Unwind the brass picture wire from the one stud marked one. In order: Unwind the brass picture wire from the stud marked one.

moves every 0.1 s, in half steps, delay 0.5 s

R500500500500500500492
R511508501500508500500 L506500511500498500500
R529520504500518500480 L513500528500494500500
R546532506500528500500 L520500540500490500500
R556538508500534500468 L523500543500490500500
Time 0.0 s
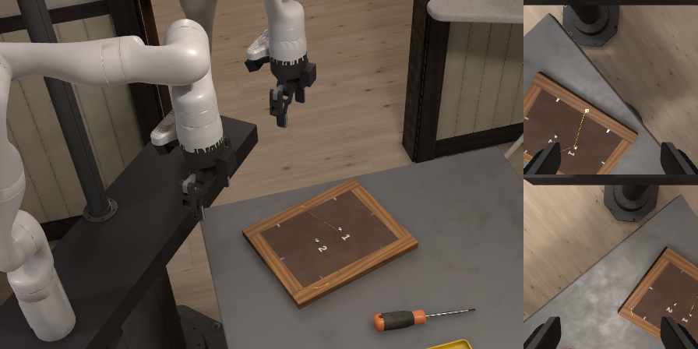C543 R460722468500600500545500589085e382644459 L498732541500600500545500589085e461645609

R559540508500536500500 L523500546500490500500
R562542509500536500471 L523500546500490500500
R560542510499536498500 L523500546500488500500
R559544508499536498488 L524498545500488500500
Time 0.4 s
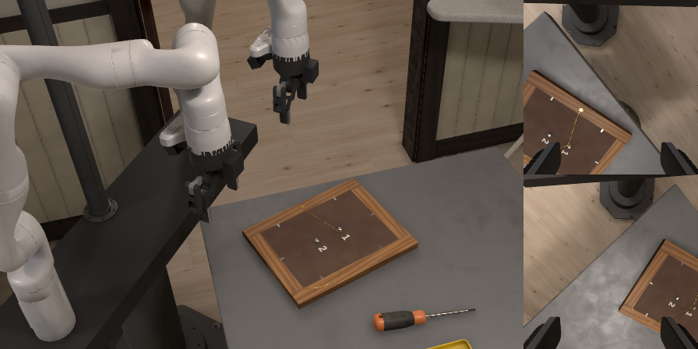C543 R466726468500600500557500582082e388646457 L501732546500600500541500591085e459644612

R558542507500536497500 L523498546500490500500
R558544507502536499485 L523502546500490500500
R556546508500538500500 L523502546500490500500
R557546510499538498492 L523500543500490500500
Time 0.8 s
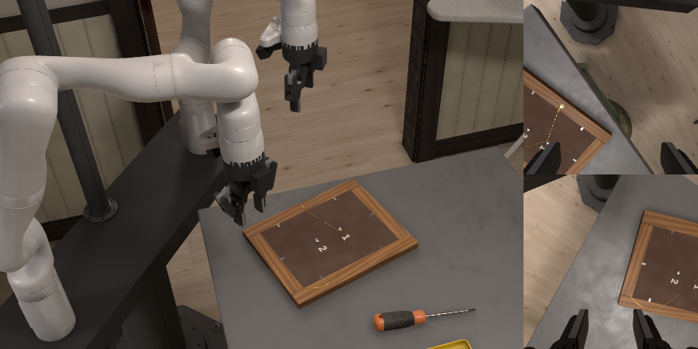C543 R479736470499600500578501563041e403652456 L506732556500600500534500594085e455643616

R556546508499536498500 L524500545500490500500
R555548507499536498500 L523500546501490502500
R552552506500536497500 L523500546501488502500
R550552508502536499500 L523500546500488500500
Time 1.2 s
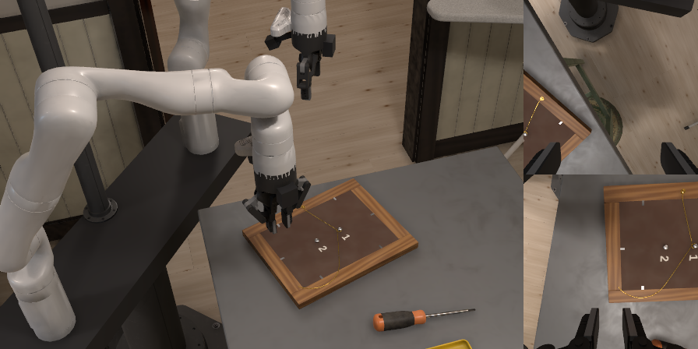C543 R492746472499600500593501538018e416659458 L511732566500600500526500597085e452643618

R548554505500536500500 L523500546502490499500
R545558507499536498500 L523500546502490499500
R539560507500536497500 L520500540500490500500
R532564505500536497500 L519500536500492500500
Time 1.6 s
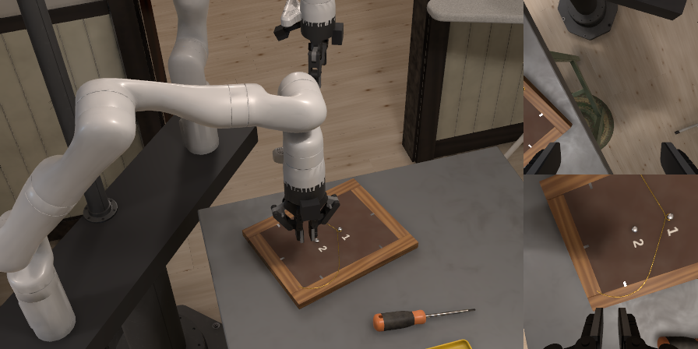C543 R505757474500600500599500510014e428667461 L516732577500600500518500598085e452642620

R521560501499530498500 L512500524500494500500
R511550504500520500500 L506500511
R503534500502512499500
R499524498
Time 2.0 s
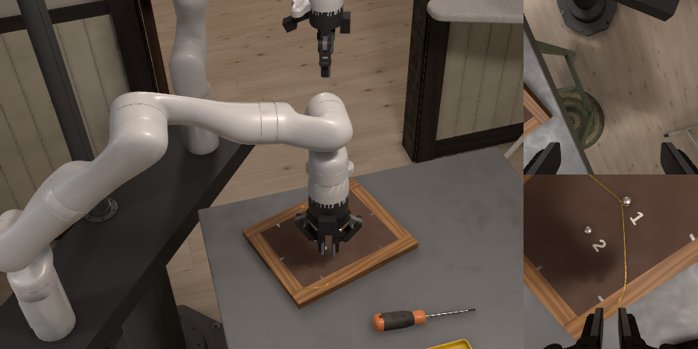C543 R515770475500600500598500481014e438677464 L521732587500600500510500600085e451642621

R499512498
R502504499
hold
hold
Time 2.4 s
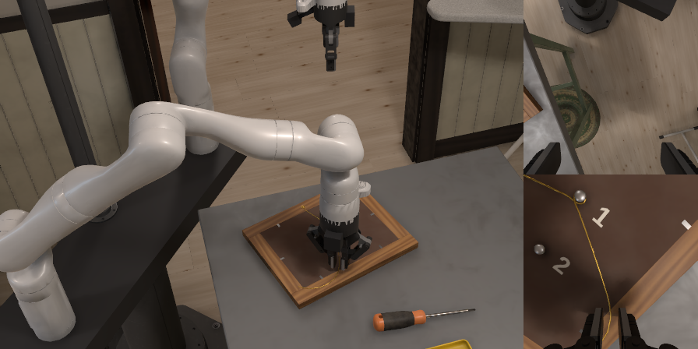C543 R518781476499600500593501465014e443682465 L523732590500600500507500600085e452642622

hold
hold
R502502499
R506502498
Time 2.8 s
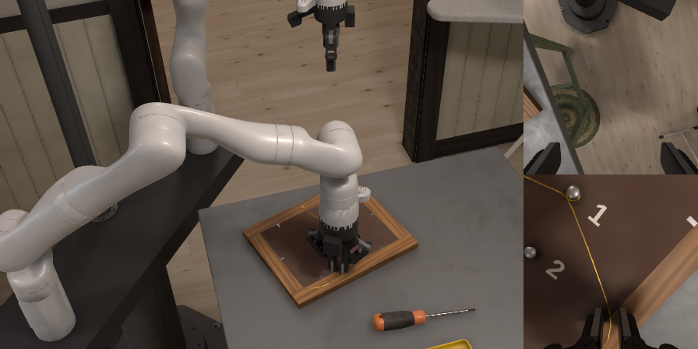C543 R518782475500600500593500464014e443682465 L523732590500600500507500600085e452642622

R513502497
R526502497
R535502495
R539502494
R537502495
R529502497
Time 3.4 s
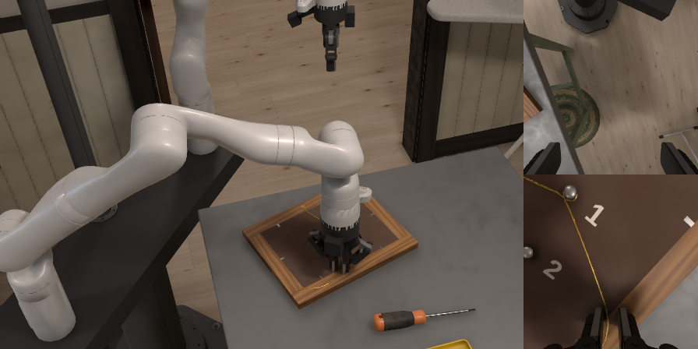C543 R519782475500600500593500464014e444683465 L523732590500600500507500600085e452642622

R515502493
R497500471
R484500449
R486500457
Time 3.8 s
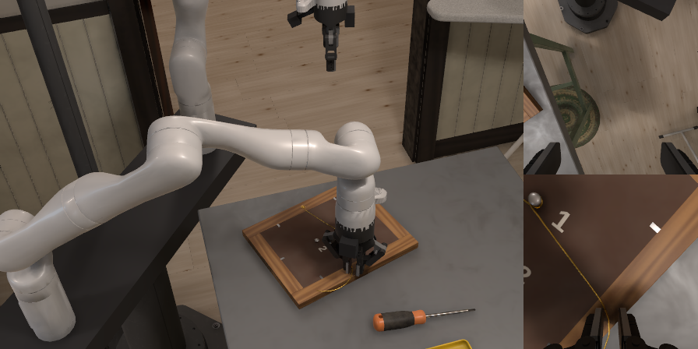C543 R527782474500600500593500464014e450692466 L523732590500600500507500600085e452642622

R494500487
hold
hold
hold
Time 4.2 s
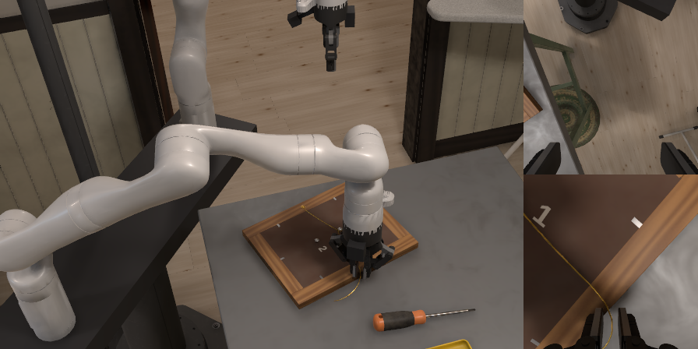C543 R527782468500600500593500464014e450692463 L523732590500600500507500600085e452642622

hold
R500508500
R498514501
R498514501
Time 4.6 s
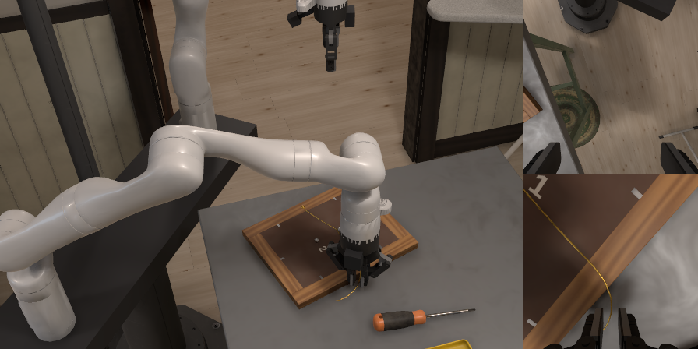C543 R527782466500600500593500464014e449691461 L523732590500600500507500600085e452642622

R501506502
hold
R500502500500500500486
hold
hold
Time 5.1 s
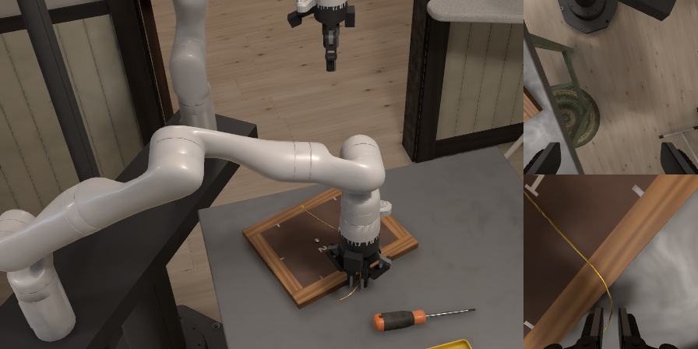C543 R526784466500600500593500464014e449692461 L523732590500600500507500600085e452642622

hold
hold
hold
R500496500
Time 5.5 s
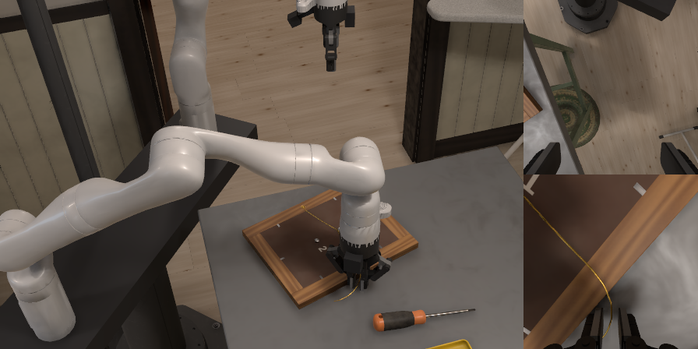C543 R527785466500600500593500464014e449692461 L523732590500600500507500600085e452642622

R500488500
R500476500
R500472500
R501474502
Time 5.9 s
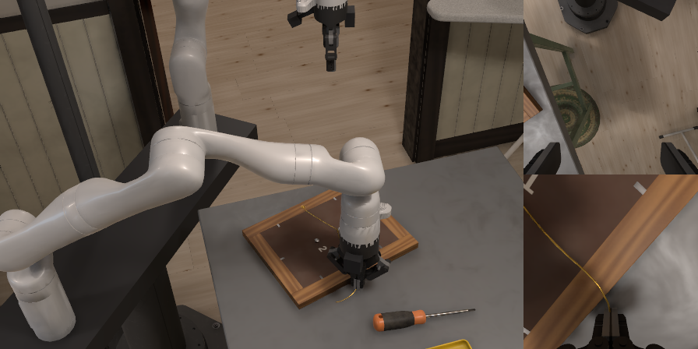C543 R527785466500600500593500464000e449692461 L523732590500600500507500600085e452642622

R500486500
hold
hold
hold
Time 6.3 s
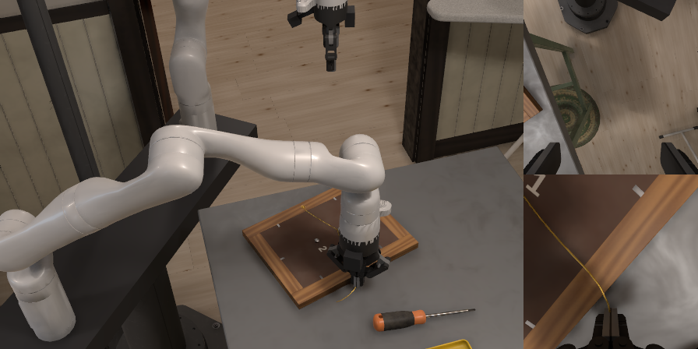C543 R527781466500600500593500464000e449691462 L523732590500600500507500600085e452642622

R480492498500508500500
R458484496500518500500
R440476500499526498500
R427480509500532500500
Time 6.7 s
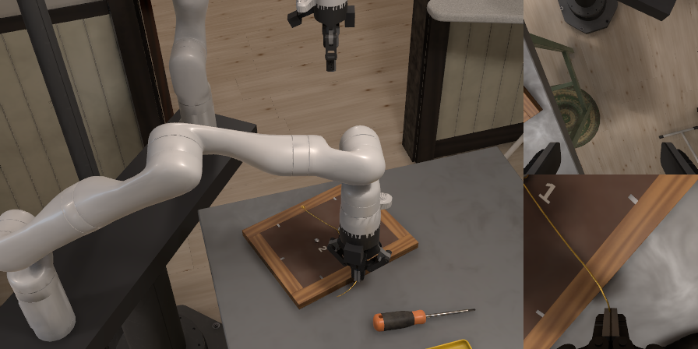C543 R527778466500600500593500464000e449691462 L523732590500600500507500600085e452642622

R418484521500536500500
R419484525500536500500
R422490541500536500500
R427496547500536500500
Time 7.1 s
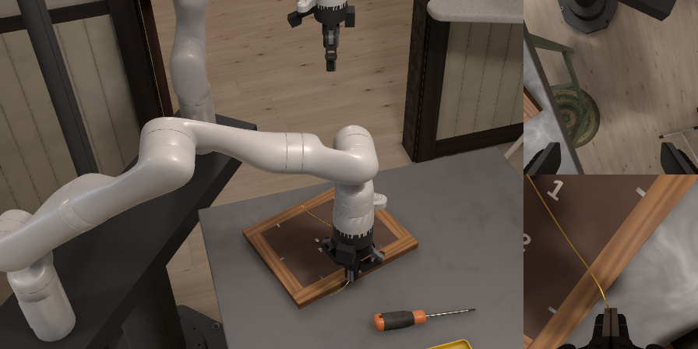C543 R521776466500600500590500456000e441681461 L523732590500600500507500600085e452642622

R434498555500536503500
R440498560500538503500
R450500572500536500500
R459500573500534500500e472482551
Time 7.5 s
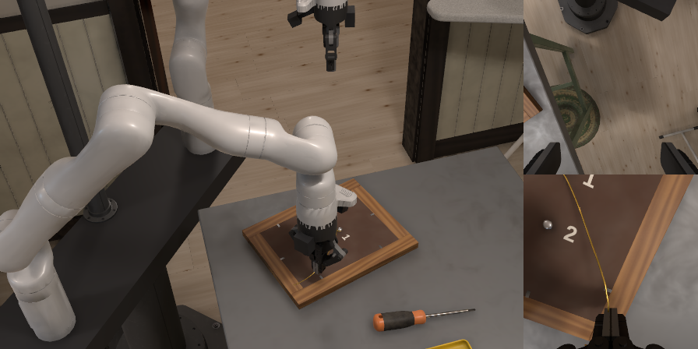C543 R503773471501600500574500433000e427665465 L523732590500600500507500600085e452643622

R470500577500534500500e481490555
R481498581500534500500
R491500583498534501500
R500500585498534501500
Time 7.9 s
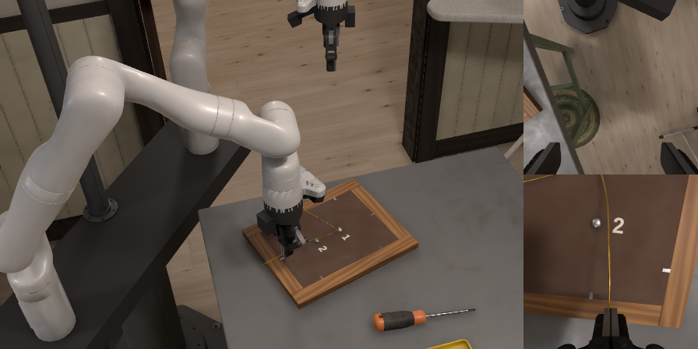C543 R489773484500600500552500414000e418658473 L523732590500600500507500600085e452642622

R510502588500534500500
R523500585500536500500
R533502581501536502500
R546500578500536500500
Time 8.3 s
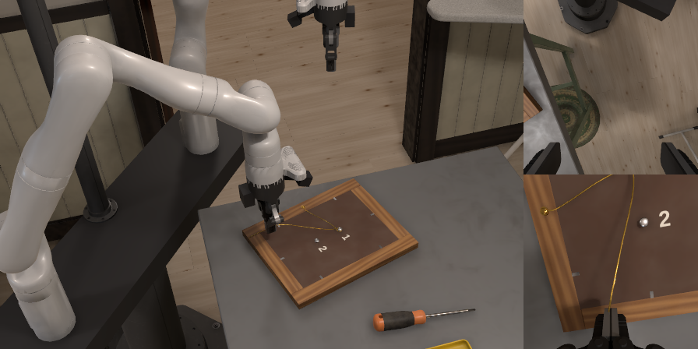C543 R483772501500600500527500404000e415657485 L523732590500600500507500600085e452642622

R556500571500536500500
R562502566500536500500
R566502549500534500500
R563502539500528500500
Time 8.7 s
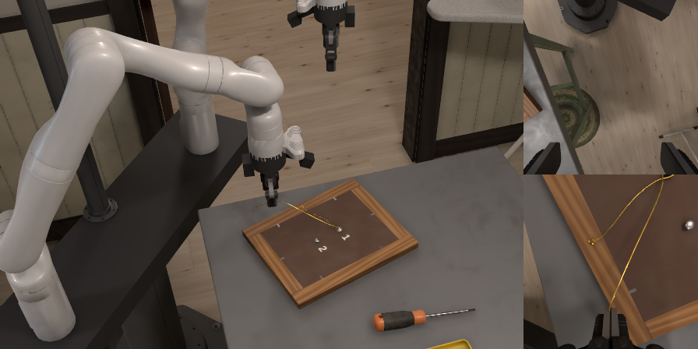C543 R486773520500600500499500400000e420663496 L523732590500600500507500600085e452642622

R561502527502526499500
R556502521502522499500
R552502509502520499500
R546502506502518499500
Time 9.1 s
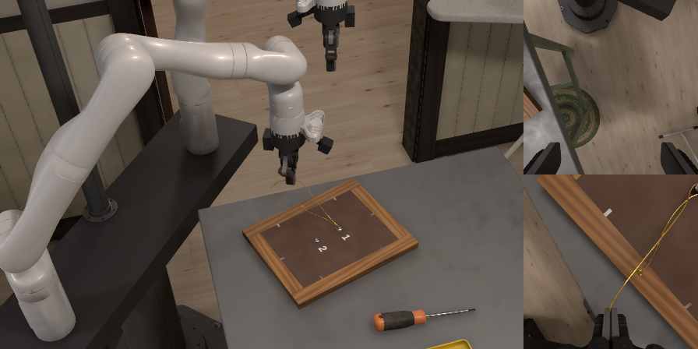C543 R499772536500600500471500404000e431676507 L523732590500600500507500600085e452642622

R548500505502518496500
R560502500505524488500
R570502494509528482500
R574498486510530481500
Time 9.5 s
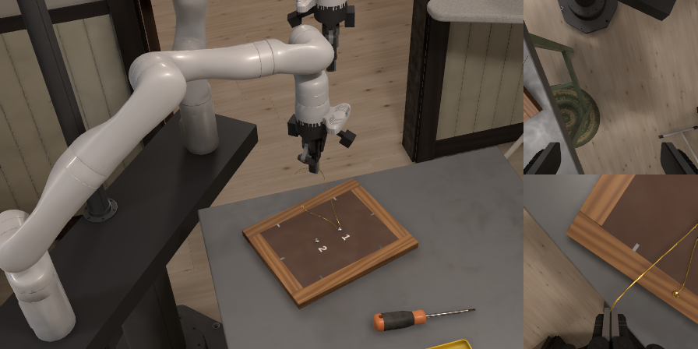C543 R512773541500600500453500412000e441691511 L523732590500600500507500600085e452642622

R573500479510530481500
R574500467510530481500
R573498460512532483500
R570498450513532484500
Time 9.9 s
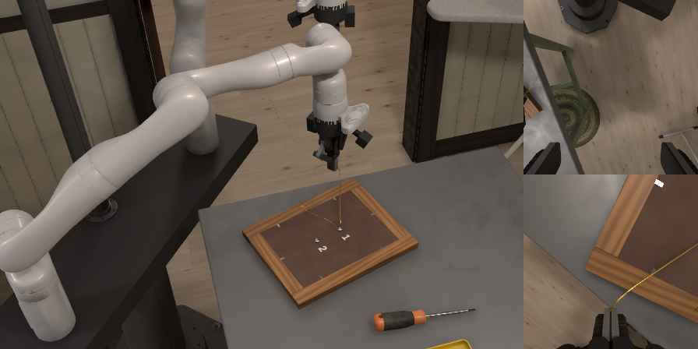C543 R524773542506600502438505421000e447700511 L523732590500600500507500600085e452642622

R564498439511532485500
R555494431510534490500
R549490424511536491500
R538488414511536494500
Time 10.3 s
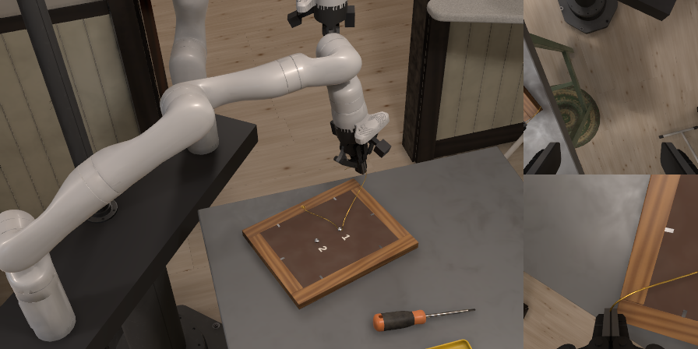C543 R540773537520598507423520439000e450702506 L523732590500600500507500600085e452642622

R524484413509534498500
R511478413508536501500
R497476412508536504500
R483480413506534508500
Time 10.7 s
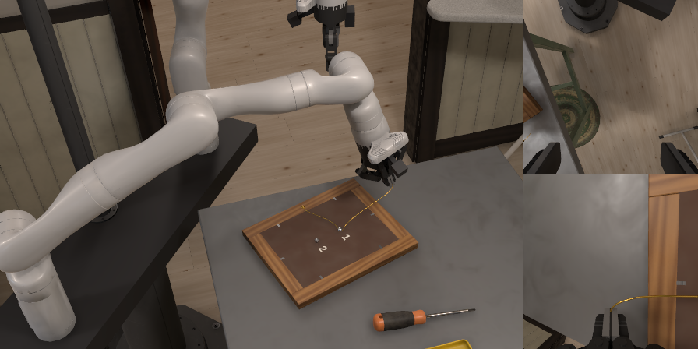C543 R553772523531595508413531463000e452702498 L523732590500600500507500600085e452642622

R474478421506534511500
R466478430506534513500
R460482432504532515500
R456484438503532516500
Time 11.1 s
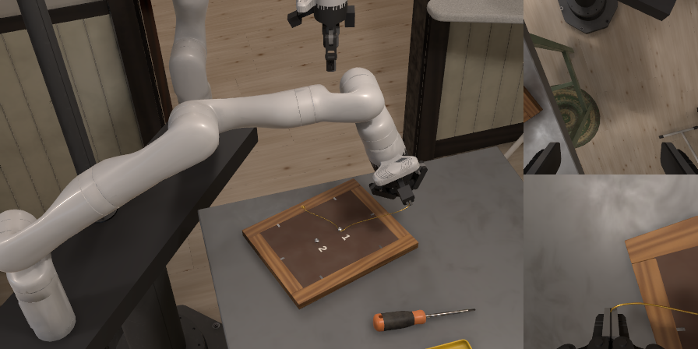C543 R557768503533594505406534491000e452698489 L523732590500600500507500600085e452642622

R457486448503530516500
R463492461503524513500
R472496476502516509500
R484498490
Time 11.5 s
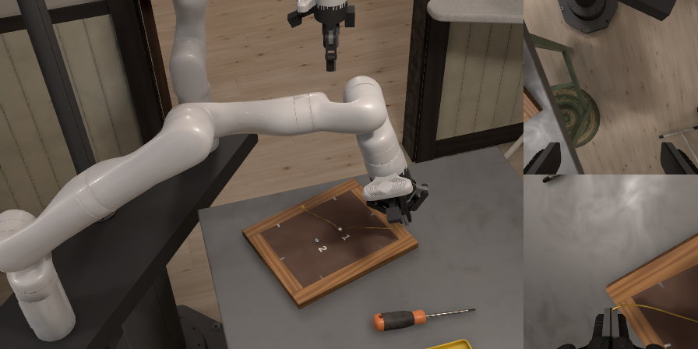C543 R551764486526596502405525518000e451694481 L523732590500600500507500600085e452642622

hold
R500502500500500503500
hold
hold
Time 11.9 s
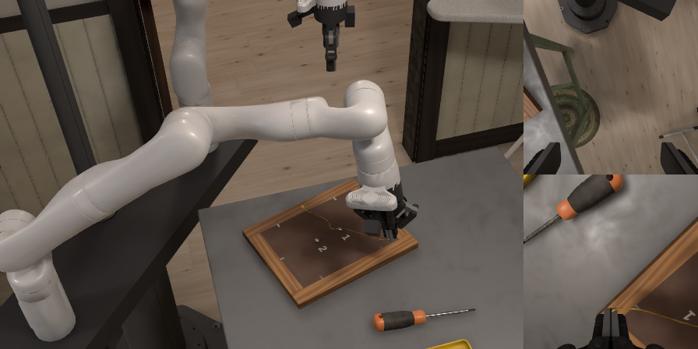C543 R542761476517599500409516538000e450692478 L523732590500600500507500600085e452642622

hold
hold
hold
hold
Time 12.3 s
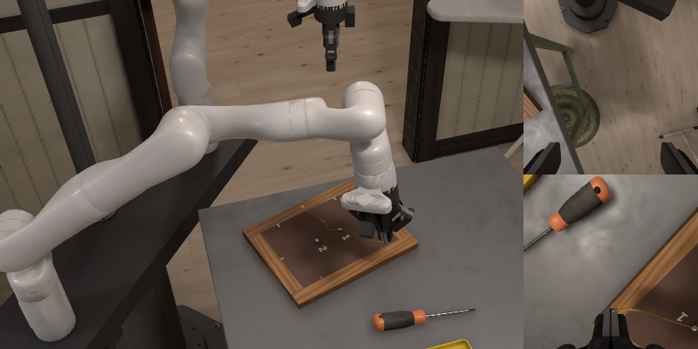C543 R541761475515599500409514540000e451694477 L523732590500600500507500600085e452642622

hold
hold
hold
hold
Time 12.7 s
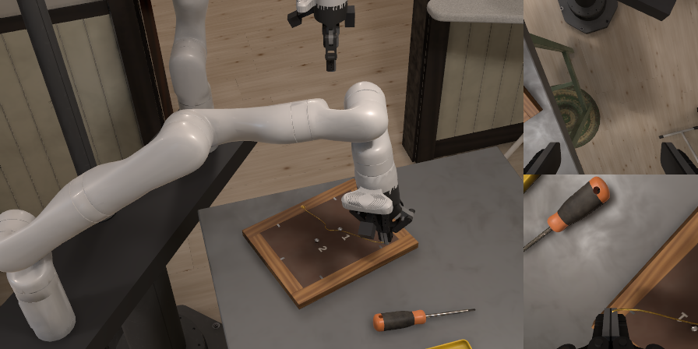C543 R541761475515599500409514540000e451694477 L523732590500600500507500600085e452642622

hold
hold
hold
hold
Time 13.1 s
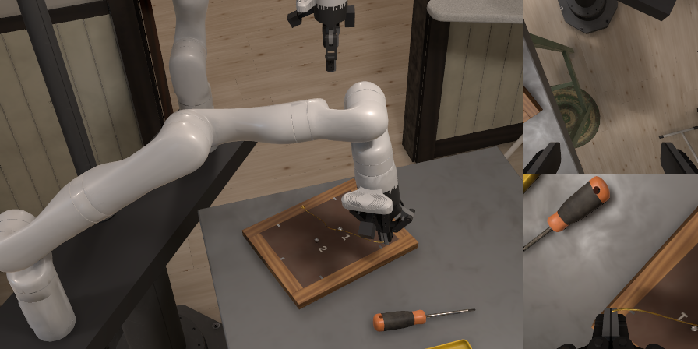C543 R541761475515599500409514540000e451694477 L523732590500600500507500600085e452642622

hold
hold
hold
hold
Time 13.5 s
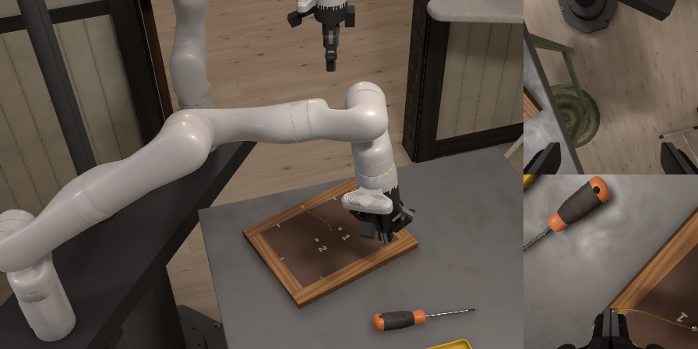C543 R541761475515599500409514540000e451694477 L523732590500600500507500600085e452642622

hold
hold
hold
hold
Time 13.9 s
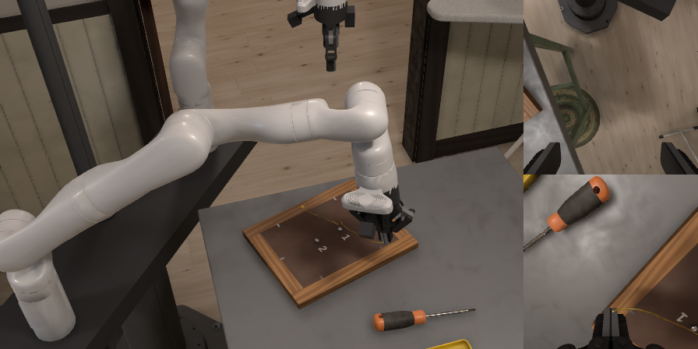C543 R541761475515599500409514540000e451694477 L523732590500600500507500600085e452642622

hold
hold
hold
R514498514501500494500
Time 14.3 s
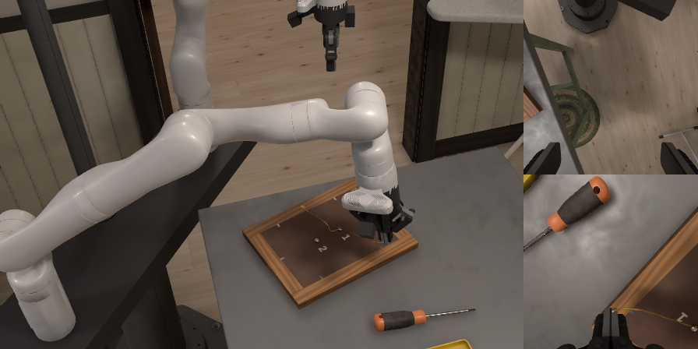C543 R541761475515599500409514540000e451694477 L523732590500600500507500600085e452642622

R533498530501500489500
R546500550502500483500
R556504558502500480500
R561508571503498479500
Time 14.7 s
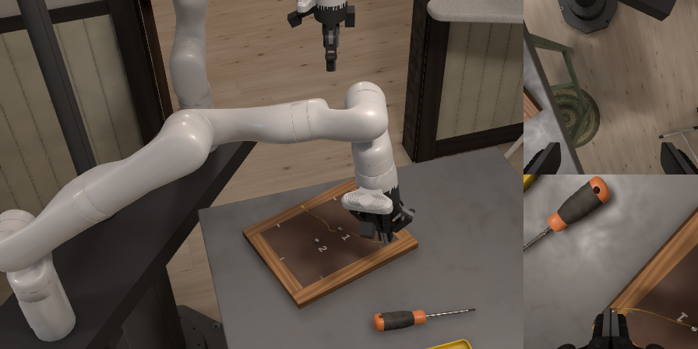C543 R541761475515599500409514540000e451694477 L523732590500600500507500600085e452642622

R562512581505500478500
R555516589506500479500
R547520591508498481500
R541528593507498484500
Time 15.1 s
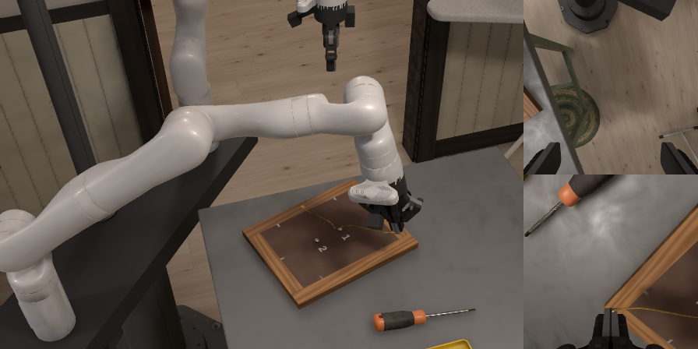C543 R550761485526596502411524540000e452695482 L523732590500600500507500600085e452642622

R534532594507500486500
R525538596507500489500
R517544590506498492500
R508550576506498495500
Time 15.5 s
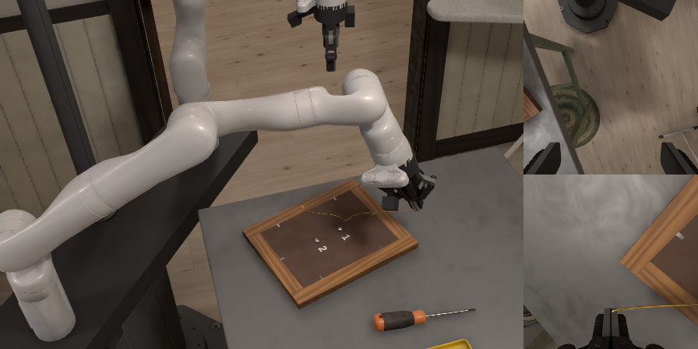C543 R562765503540591506415534540000e453699490 L523732590500600500507500600085e452642622

R503550560506498498500
R500540541
R499530524
R500516510
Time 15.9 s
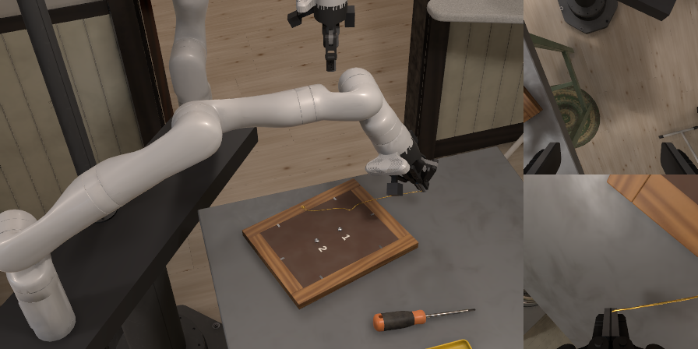C543 R568773524547588511418539542000e454706499 L523732590500600500507500600085e452642622

hold
hold
hold
R500500500501500502528
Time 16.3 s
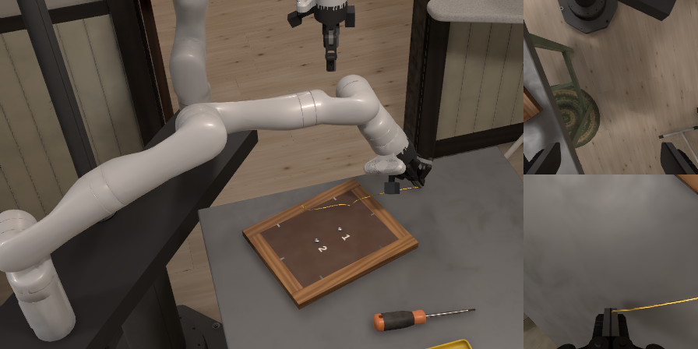C543 R568782534547587513418538542000e454711504 L523732590500600500507500600085e452642622

hold
hold
hold
R500500500
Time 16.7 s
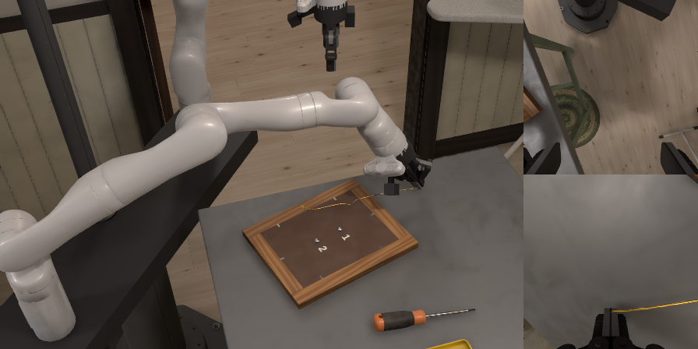C543 R568783534547587514418538542000e454711504 L523732590500600500507500600085e452642622

hold
hold
hold
R500498500499500498509
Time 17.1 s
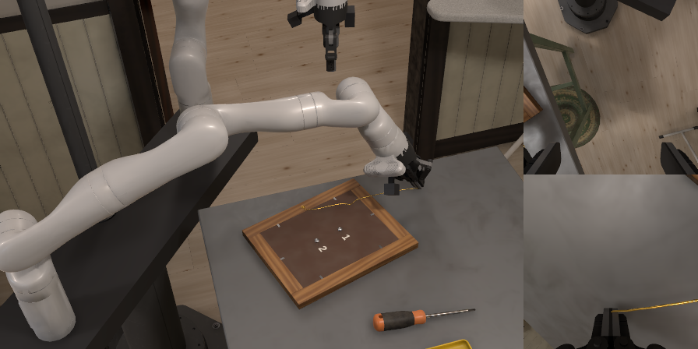C543 R568783534547587514417538542008e455712504 L523732590500600500507500600085e452642622

R500482500500500497500
R498462501500500497540
R493434498500500497540
R485420497500500500540
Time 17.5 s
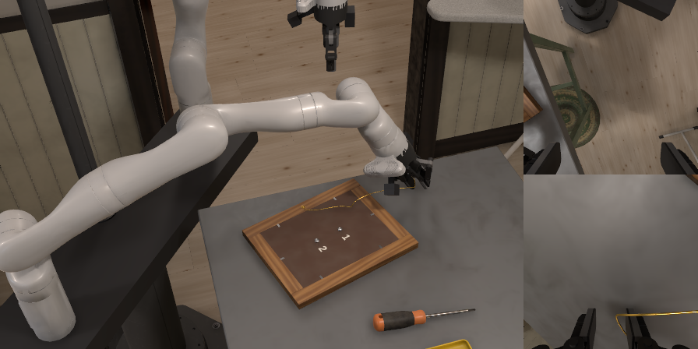C543 R568783534547587514417538542028e455712504 L523732590500600500507500600085e452642622

R475410492501500502540
R468414490500500503532
R470436489498500504500
R475460495
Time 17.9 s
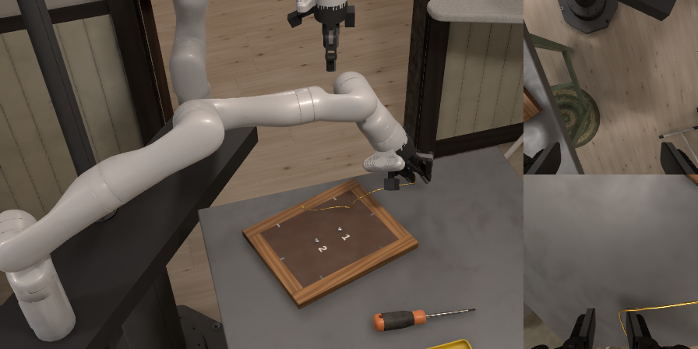C543 R568775534549586514418539542040e452706504 L523732590500600500507500600085e452642622

R485484497498500504500
hold
hold
hold
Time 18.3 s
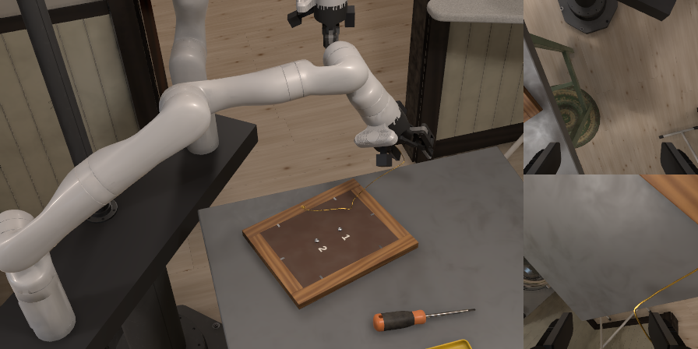C543 R562756532548587514418539542077e448696502 L523732590500600500507500600085e452642622

hold
hold
R500500500
hold
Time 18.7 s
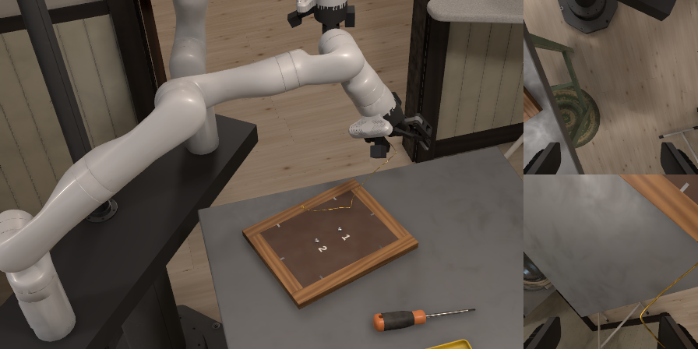C543 R560755532546588513417537542085e447695502 L523732590500600500507500600085e452642622

hold
R511520507502500499500
R523540512502500496500
R527564514
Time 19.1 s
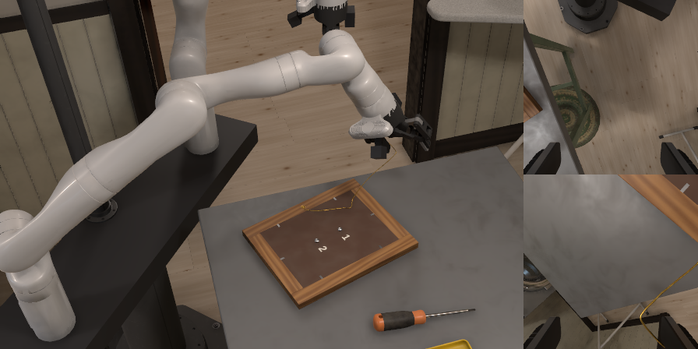C543 R560754532546588513417537542085e447695502 L523732590500600500507500600085e452642622

R526566515502500496500
R519568510502500499500
R509566505
R501558502498500504500
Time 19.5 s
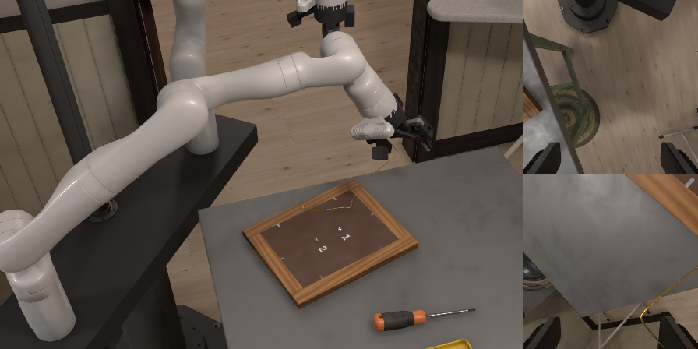C543 R562759533547587514418538542085e449698503 L523732590500600500507500600085e452642622

R493546501498500507500
R482528497496500508500
R469514494496500511500
R466502497497500513500
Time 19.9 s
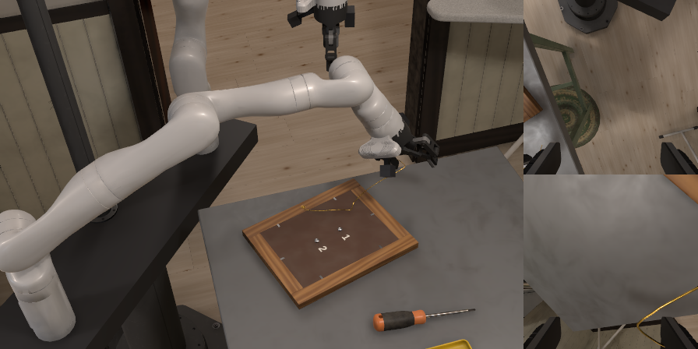C543 R566774535548587514418538542085e452705504 L523732590500600500507500600085e452642622

R469494497498500510500
R483496496
R494498499500500503500
L500500500
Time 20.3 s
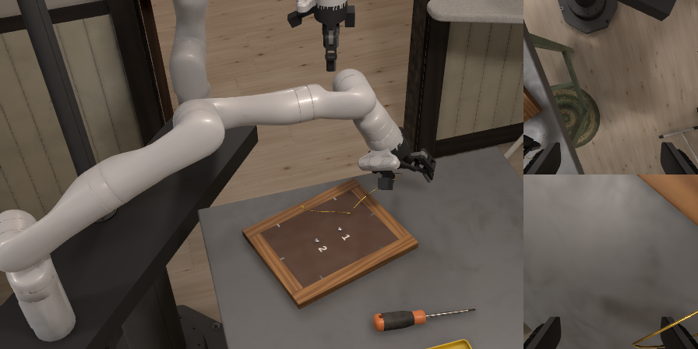C543 R562781535542590512415533542085e453708505 L523732590500600500507500600085e452642622

hold
hold
hold
hold
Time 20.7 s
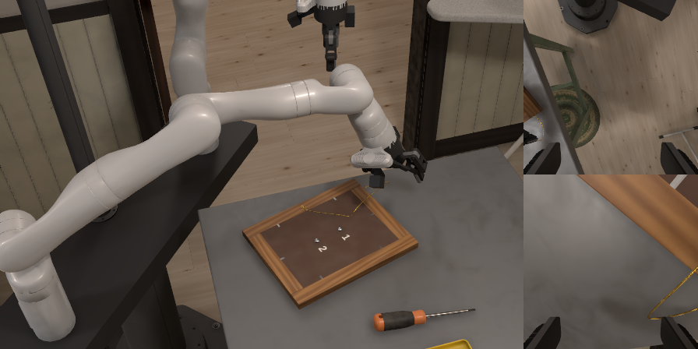C543 R558780534538592511414530541085e452707505 L523732590500600500507500600085e452642622

hold
hold
hold
R499496498
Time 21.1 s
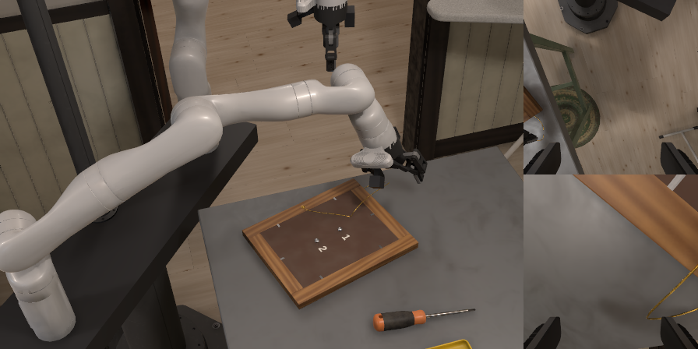C543 R558780534537592511414530541085e453707505 L523732590500600500507500600085e452642622

R496478498
R490456498
R481432495
R470422491500500503500
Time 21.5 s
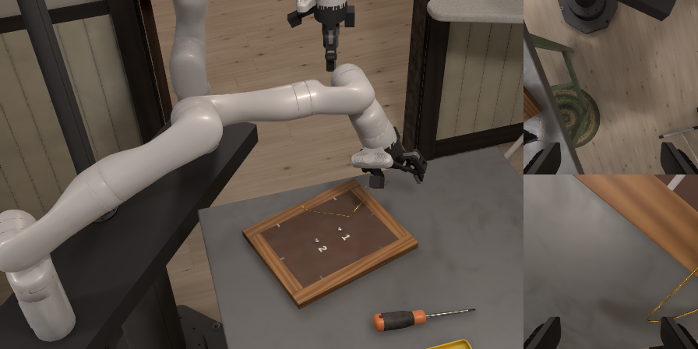C543 R558780534537592511414530541085e453707505 L523732590500600500507500600085e452642622

R465416490498500504500
R464422488498500504500
R468440490498500504500
R475460492498500504500
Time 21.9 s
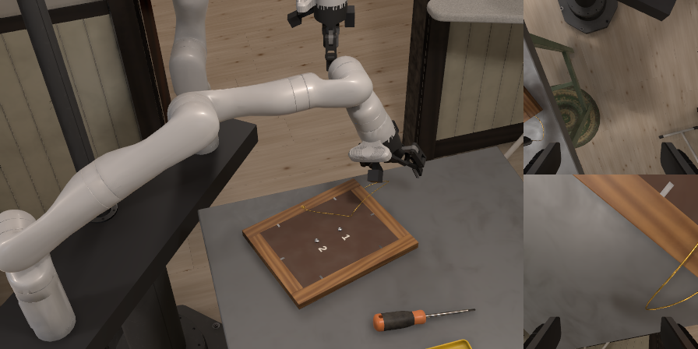C543 R556771533537592511414530541085e450701504 L523732590500600500507500600085e452642622

R486482496
hold
hold
hold
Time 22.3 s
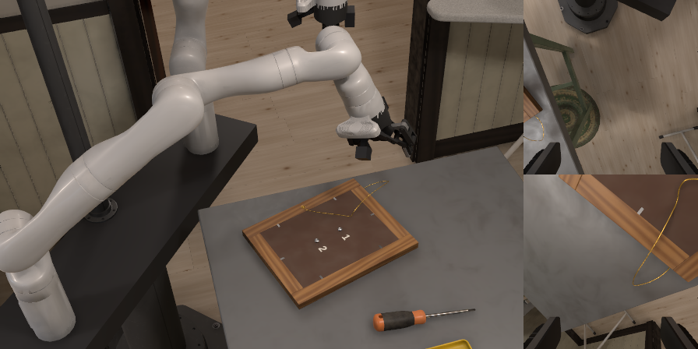C543 R549754531536593511413528541085e445691503 L523732590500600500507500600085e452642622

hold
hold
hold
hold
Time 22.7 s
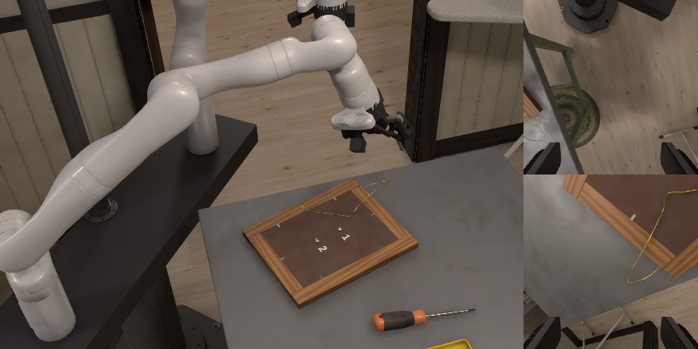C543 R547752531534593510413528541085e444690503 L523732590500600500507500600085e452642622

hold
hold
hold
hold
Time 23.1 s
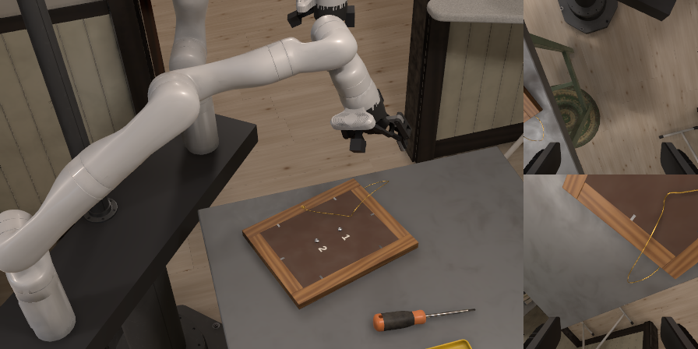C543 R547752531534593510413527541085e444691503 L523732590500600500507500600085e452642622

hold
hold
hold
hold
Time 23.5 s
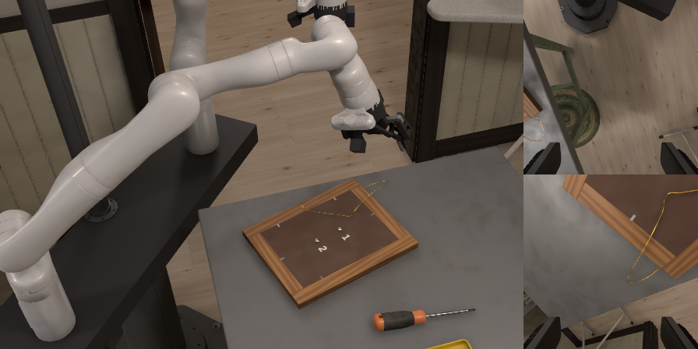C543 R547752531534593510413527541085e445691503 L523732590500600500507500600085e452642622

done
